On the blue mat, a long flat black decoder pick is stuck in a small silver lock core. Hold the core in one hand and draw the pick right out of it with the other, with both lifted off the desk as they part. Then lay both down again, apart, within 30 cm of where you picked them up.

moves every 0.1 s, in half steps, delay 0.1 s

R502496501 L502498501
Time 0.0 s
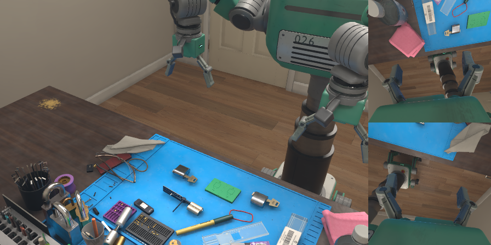C535 R501608459500600500415500553116e474530535 L572609381500600500415500553116e635505410

B500495500
B501482500
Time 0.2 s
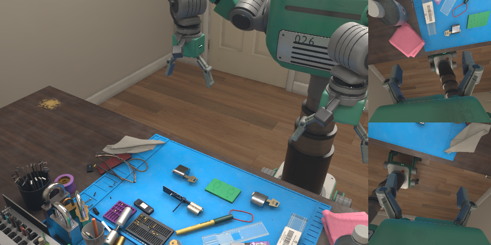C535 R501608459500600500415500553116e474530535 L572609381500600500415500553116e635505410

R501498503 L501496503 B503467500
B504454500
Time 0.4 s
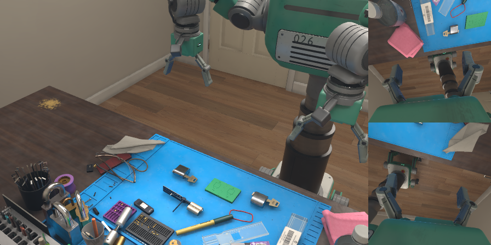C535 R498608460499600500415499553116e471530537 L570610383499600501415499553116e632505411

B504447500
B504449500
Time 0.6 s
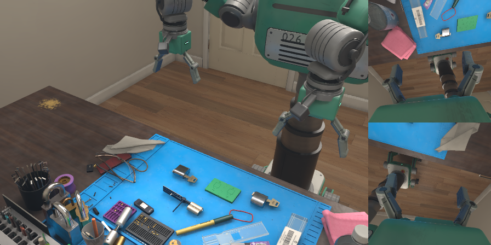C535 R488608465500600500415499553116e463531542 L559610388499600501415499553116e624505416

B503459499
R509494496 B502474499
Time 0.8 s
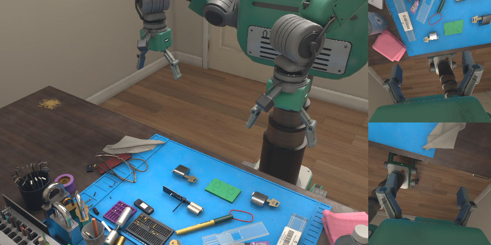C535 R475609472501600500416501554116e452531548 L546609395501600500415501553116e613505422

B501491500
hold
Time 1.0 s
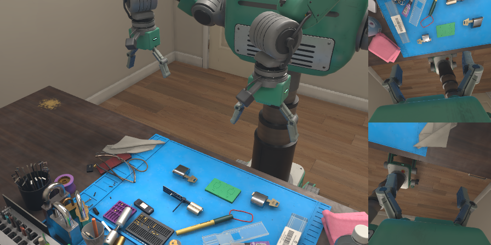C535 R470609475501600499416502554116e446530551 L541609398501600499416502553116e607505425

hold
hold
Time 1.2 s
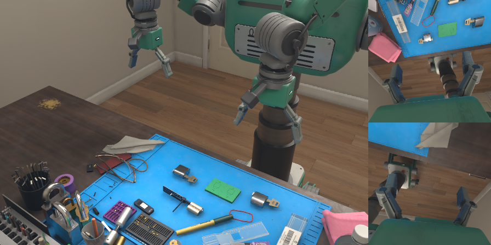C535 R473608473500600500415500553116e447529548 L544609396500600500415500553116e609505424

hold
hold
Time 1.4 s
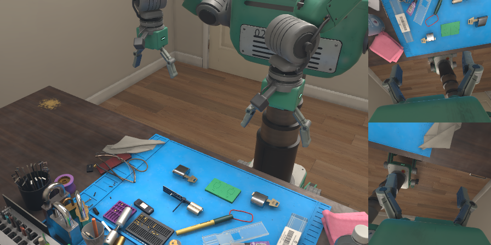C535 R475608472499600501415499553116e448529548 L547610395499600501415499553116e610505423

hold
hold
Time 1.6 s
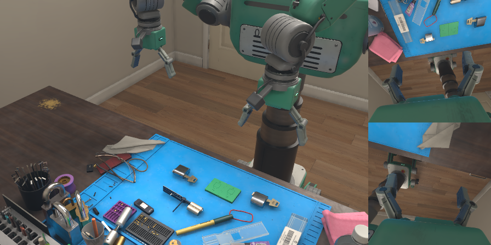C535 R473608473500600500416500553116e447530550 L545609396500600500415500553116e608505424

hold
hold
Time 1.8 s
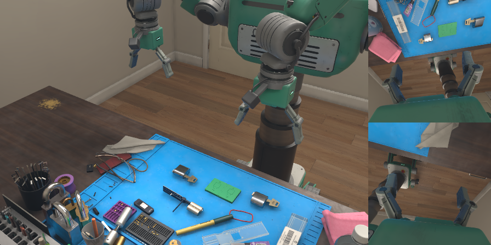C535 R472609474500600500416501554116e446530551 L543609397500600500415500553116e607505425

R506500485497492501460 L495502497500500500460 B500500500
R505504468496482500460 L482506494500500500460
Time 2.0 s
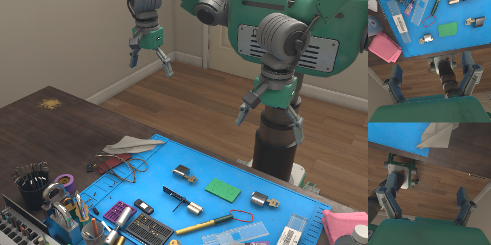C535 R473609473500600500415500553116e446530550 L544609396500600500415500553116e607505425

R502512441492468498460 L461516491501502503460
R503518419489456498500 L445522487
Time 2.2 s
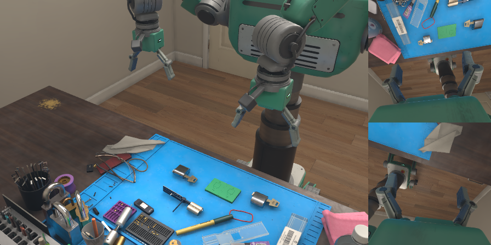C535 R473610469501600498411502545116e446530547 L541611395500600500415500553116e605507424

R506522406487450499460e491518423 L440528484501502503500
R508524403485446498460 L438530483501502503460
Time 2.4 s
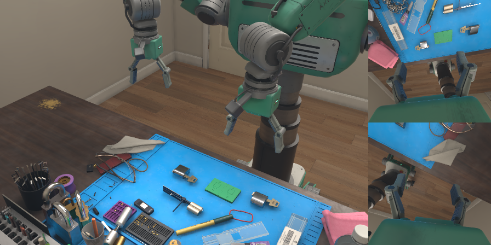C535 R473612459502600494404504528081e446530540 L534614394500600501416499554089e601511422

R510528402484444495460 L439532486502502504465
R510530402483444497500 L441536487
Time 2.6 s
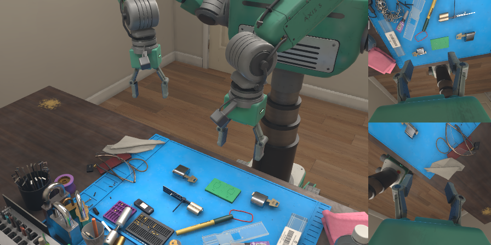C535 R474615448505599490400506508063e445532531 L527618392499600501416498555076e595516420

R511534405483444497500 L442540485500502504500
R513538406483444497500e494554427 L443542486500502504500
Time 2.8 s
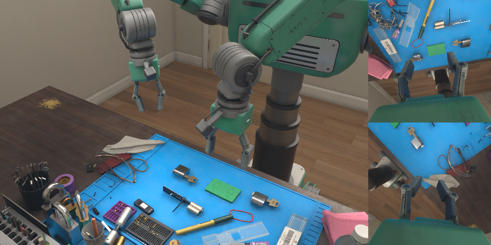C535 R475619437509599486401507486036e445535523 L520622390498600502417497555065e590522418

R513544409483446497500e495560428 L447544488501502503500
R515548414485446498500e500564428 L451550488501502503500
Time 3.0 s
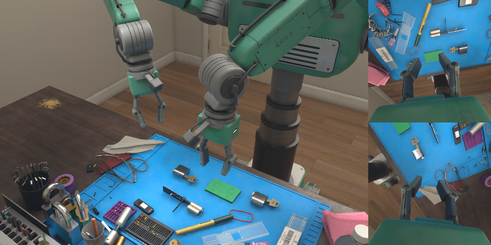C535 R476624427514598483406507466036e444541514 L513627388497600503417496556041e585529416

R518556420485444498500e503570430 L458556492500502504500e469578473
R520562429485446498500e505576436 L467558493500502504500e477578473
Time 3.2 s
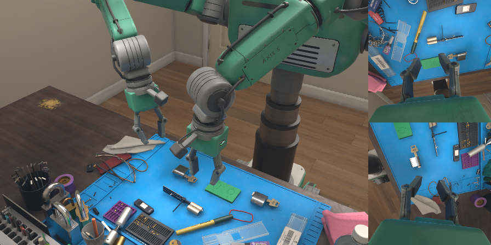C535 R477630418518597482416506447036e445547506 L508633387497600503418496557041e580536415

R522562446485452498500 L478554494501502503500
R521554464488462497500 L487546499501502503500
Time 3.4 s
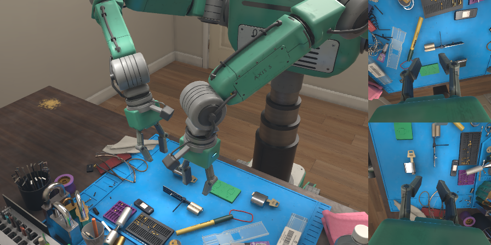C535 R479637410523595481428504431036e445555499 L504640386496600504418494557041e578544412

R515538481491474499500 L494530503
R509522492493484500500 L501516503
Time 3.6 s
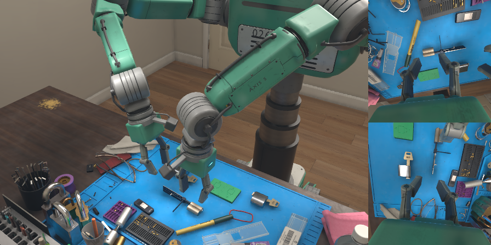C535 R481643407527594481438502422036e446561495 L502645386495600504419494558041e576550411

R506510497496492500500 L503506502
hold
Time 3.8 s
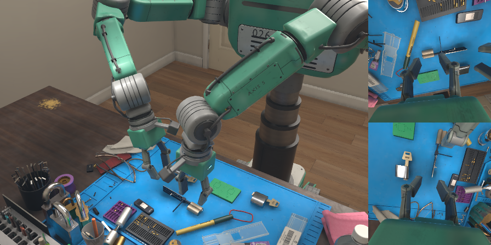C535 R482646406527594480442500419036e446564494 L502647386495600504419494558041e575551411

hold
hold
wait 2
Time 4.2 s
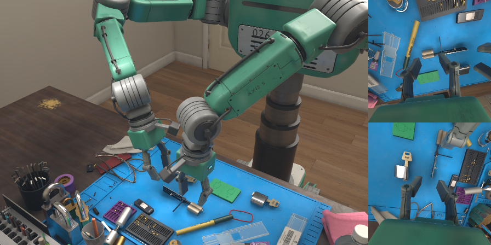C535 R482646406528594480442500419036e446564494 L502647386495600504419494558041e575551411

R503494502 L506492501
R503492502
hold
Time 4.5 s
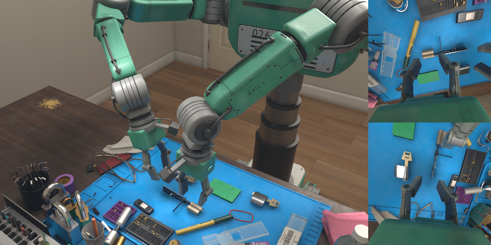C535 R482646406528594480442500419036e446564494 L503647386495600504419494558041e576551411

hold
hold
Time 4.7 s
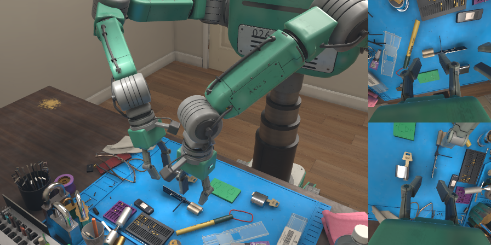C535 R482645406528594480442500419036e446564494 L503646386495600504419494558041e576550411

R503506495 L503506495
R507516488 L502516492
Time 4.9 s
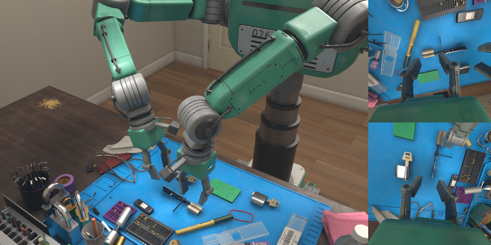C535 R482645406528594480442500419036e446564494 L503646386495600504419494558041e576551411

R511528485 L501528491
R512532486 L501534494
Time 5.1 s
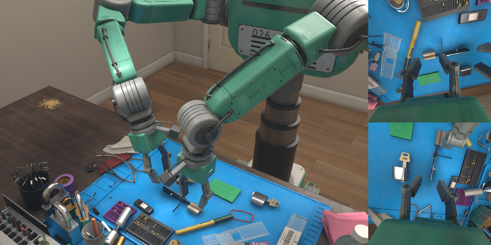C535 R483648405528594480442500419036e447565492 L502649385495600504419494558041e575553411

R510532490 L503536499
R512528495 L502530501
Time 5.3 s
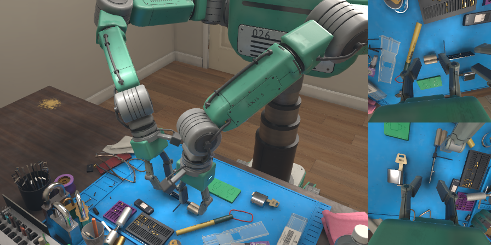C535 R484652403528594480442500419036e448567490 L502654384495600504419494558041e575556410

R509518496e505524487 L501518503
R506508497500500500500e503522490 L501510503
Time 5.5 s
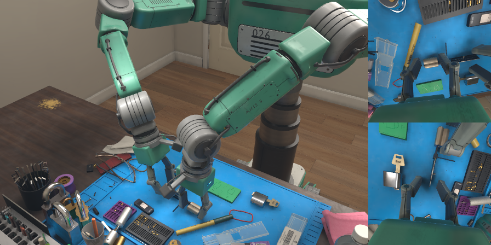C535 R485656403528594480442500418036e449569488 L502657384495600504419494558041e574559410

R504502500
hold
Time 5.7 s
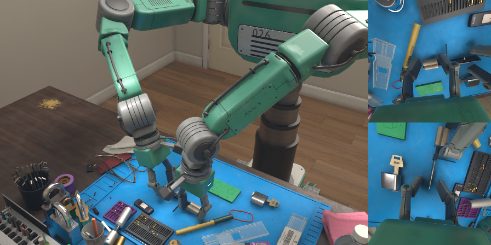C535 R485657402528594480442500418036e449571488 L502658385495600504419494558041e573560410

hold
hold
L504496500500500500460
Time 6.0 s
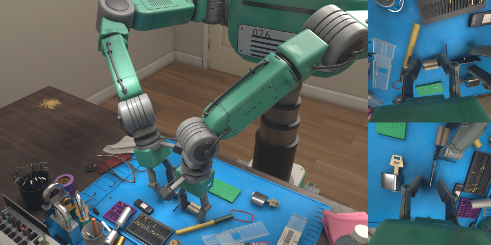C535 R485657402528594480442500418036e449571488 L502658385495600504419494558041e573560410

hold
hold
hold
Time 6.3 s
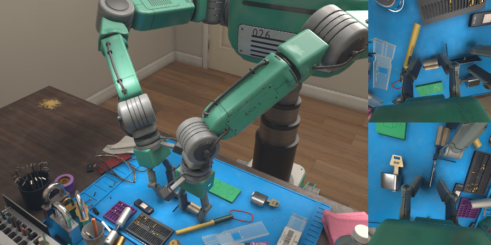C535 R485657402528594480442500418036e449571488 L502658384495600504419494558040e573560410

hold
hold
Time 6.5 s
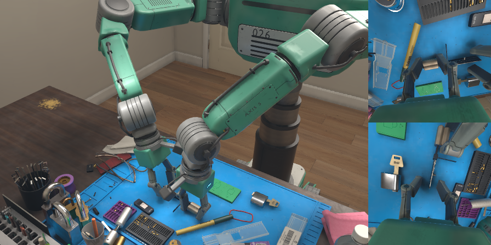C535 R485657402528594480442500418036e449571488 L502658384495600504419494558031e573560410

R502496501500500500464
hold
hold
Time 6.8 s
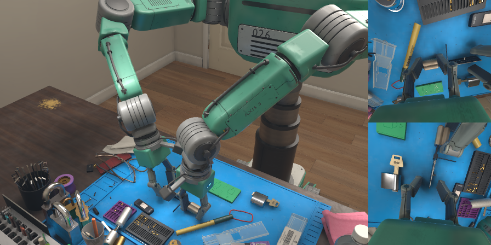C535 R485657402528594480442500418036e449571488 L502658384495600504419494558031e573560410

hold
hold
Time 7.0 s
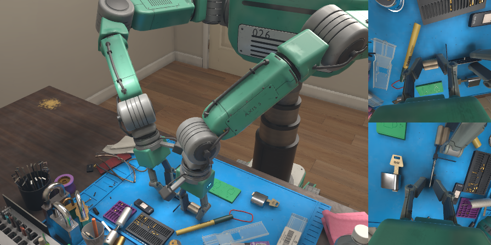C535 R485657402528594480442500418005e449571488 L502658384495600504419494558031e573560410

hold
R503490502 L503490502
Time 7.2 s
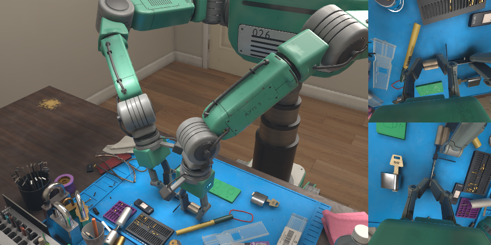C535 R485657402528594480442500418002e449571488 L502658384495600504419494558031e573560410

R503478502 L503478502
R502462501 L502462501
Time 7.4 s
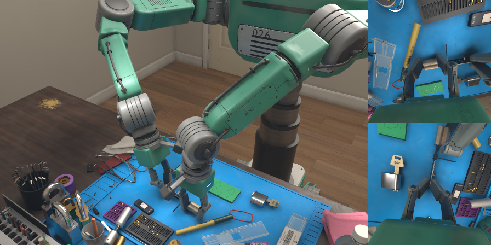C535 R485656402528594480442500418002e449571488 L502657385495600504419494558031e574560410

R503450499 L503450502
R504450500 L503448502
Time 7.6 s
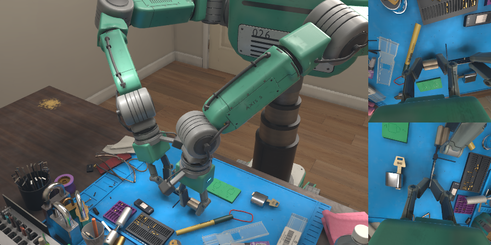C535 R485651402528594480442500419004e449568489 L502653384495600504419494558031e574557410

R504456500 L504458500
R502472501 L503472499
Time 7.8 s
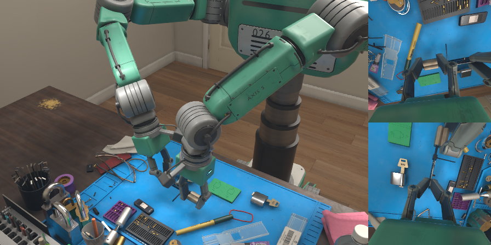C535 R485646402528594480442500419004e449565489 L502648385495600504419494558031e575553411

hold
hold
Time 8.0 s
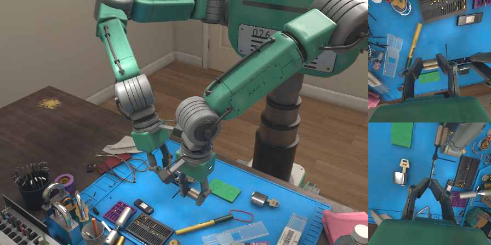C535 R485644402528594480442500418004e449564490 L502646384495600504419494558031e575552411

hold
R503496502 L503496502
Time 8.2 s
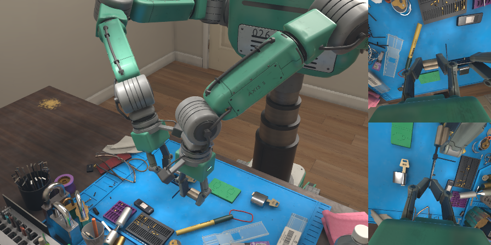C535 R485644402528594480442500418004e449564490 L502646384495600504419494558031e575552411

hold
hold
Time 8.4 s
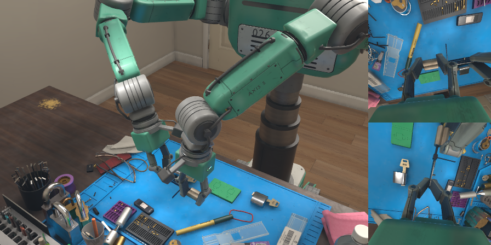C535 R485644402528594480442500418002e449564490 L502646385495600504419494558031e575552411

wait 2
R497496505
R491496511
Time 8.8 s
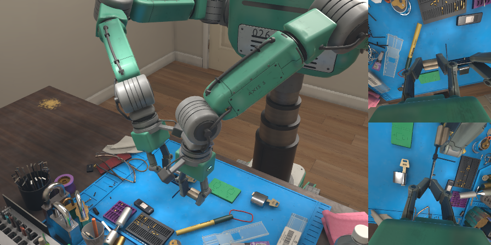C535 R485644402528594480442500418002e449564490 L502646385495600504419494558031e575552411

R482494515
R475494520e485508522
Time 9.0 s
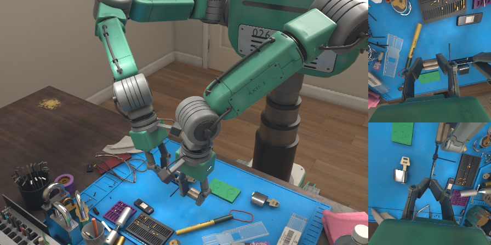C535 R483644404528594480442500418002e448563491 L502646385495600504419494558031e575552411

R470494524e482510527
R472496525e483512525 L505496503
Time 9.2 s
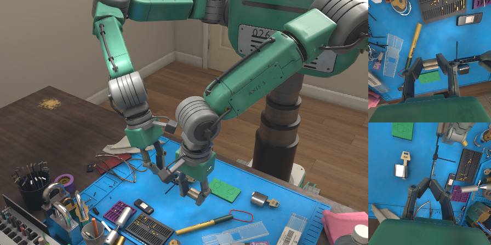C535 R480644406528594480442500419002e446563493 L502646385495600504419494558031e575552411

R479506525498498499500 L512500507
R490520525498500496500 L524504511498500499500
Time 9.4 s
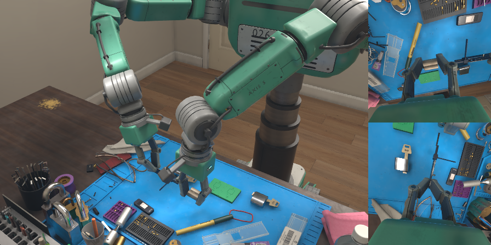C535 R477644408528594480442500418002e444564497 L502646385495600504419494558031e575551411

R497530521498500496500 L536514518498500496500e507490495
R502532517498500496500 L542522524496500495500e511494488
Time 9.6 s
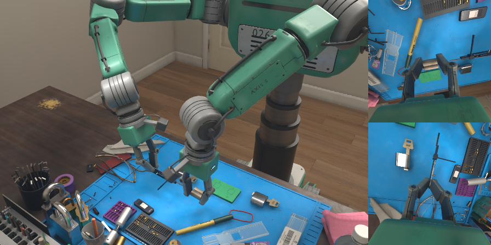C535 R476647411530593479442500418002e443566500 L505647386496600503419495558031e576549411

R505532512498500496500 L539530525496500495500e506500494
R504532509498500496500 L532534521498500496500
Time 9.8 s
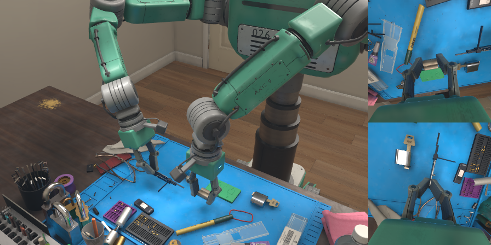C535 R476651413531592478442500418002e442568501 L509650389497600501419497558031e578547410

R503524506497500498500 L521530512498500496500
R502520504 L512526507499500497500e495526493
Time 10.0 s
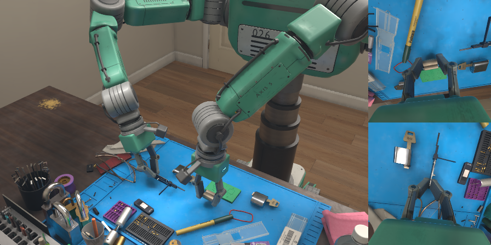C535 R476655413533592478442500418002e441570501 L512654391499600500418499558031e578547410

R503512502 L506518506e502526485
R504504500 L503510502e501522487
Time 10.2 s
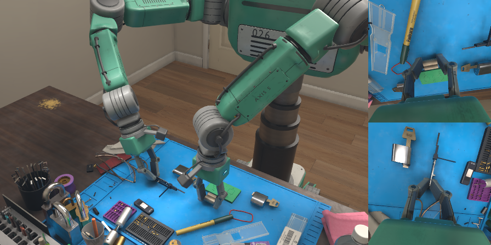C535 R476657414533592477442500418002e441572502 L513657392500600500418500558031e577549410

R502498501 L504502500
R502498501
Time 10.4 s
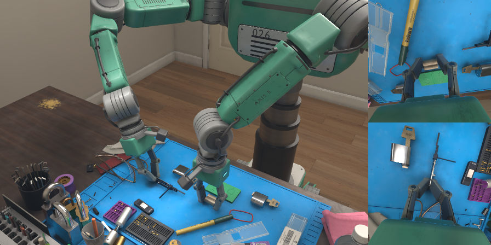C535 R476657414533592477442500418002e441572502 L513658392500600500418500558031e578550409

hold
hold
R502498501500500500530 L502498501500500500510
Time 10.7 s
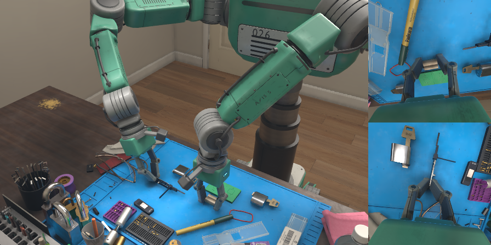C535 R476657414533592477442500418002e441572501 L513658392500600500418500558031e578550409

hold
hold
hold
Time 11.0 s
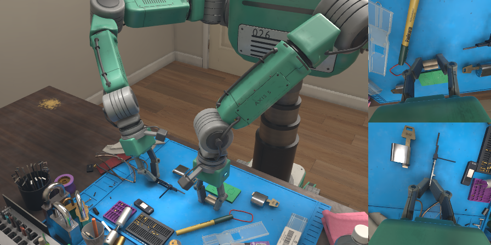C535 R476657414533591477442500418002e441572502 L513658392500600500418500558032e578550409

hold
hold
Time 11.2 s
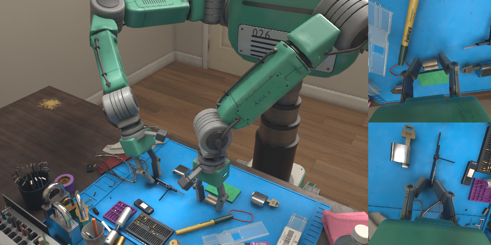C535 R476658414533592477442500418030e441572502 L513659392500600500418500558041e578551409

hold
hold
R503490502 L503490499
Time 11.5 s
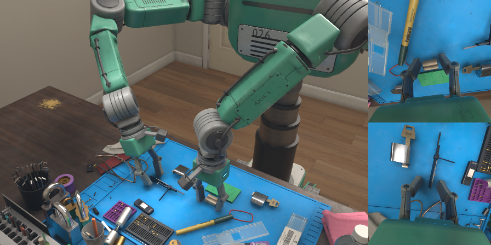C535 R476658414533592477442500418036e441572502 L513659392500600500418500558041e578551409

R503476502 L503476499
R497454505 L503454502
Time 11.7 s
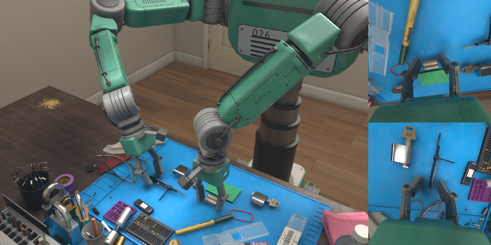C535 R476657414533592477442500418036e441572502 L513657391500600500418500558041e578550409

R487428511 L503428502
R477414519e490470533 L503410502
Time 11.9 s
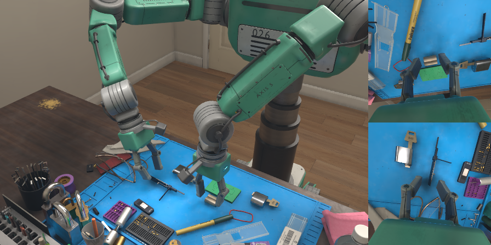C535 R475651414533592477442500418036e440570503 L513652391500600500418500558041e579547409

R470414524e489474540 L503404502
R470428524e490480538 L503418502
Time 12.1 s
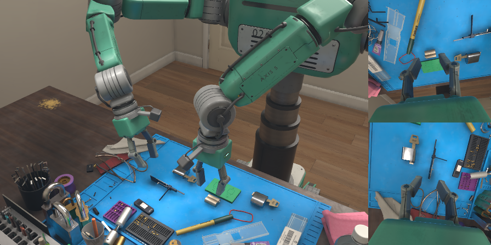C535 R472642416533592476442500418036e439565507 L513642392500600500418500558041e581541410

R477448519 L503442499
R487472511 L503468499
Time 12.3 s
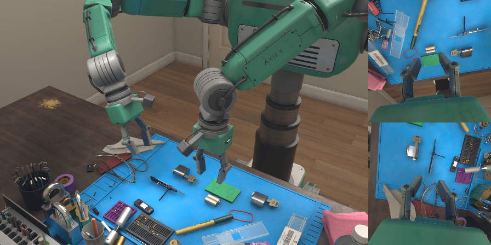C535 R468634419533591476442499418036e438563512 L513633392500600500418500558041e584536411

R495488504 L503486499
hold
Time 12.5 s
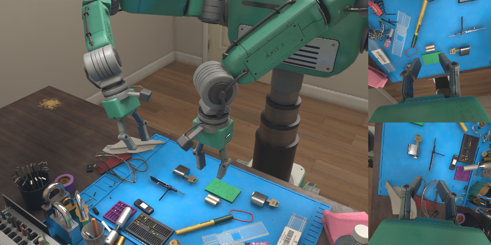C535 R467633420533591477442500418036e437561514 L513631392500600500418500558041e585534412

hold
R504496500
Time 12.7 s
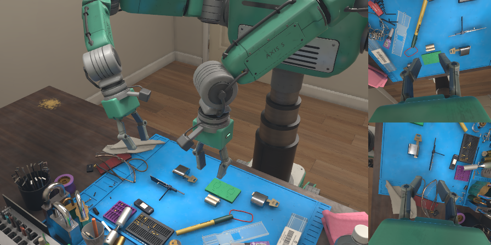C535 R467632420533591477442500418036e437561514 L513631392500600500418500558041e585534412

hold
hold
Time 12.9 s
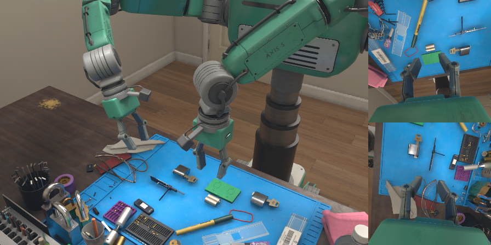C535 R467632420533591477442500418036e437561514 L513631392500600500418500558041e585534412

R504496500
hold
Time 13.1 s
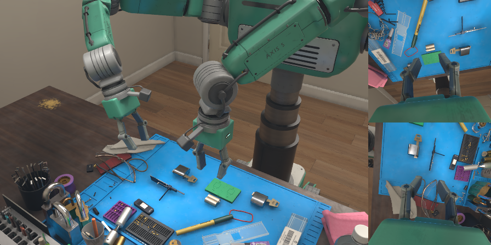C535 R467632420533592477442500418036e437561514 L513631392500600500418500558041e585534412

hold
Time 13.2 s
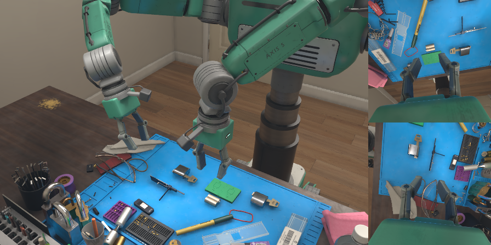C535 R467632420533592477442500418036e437561514 L513631392500600500418500558041e585534412

hold
hold
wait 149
done
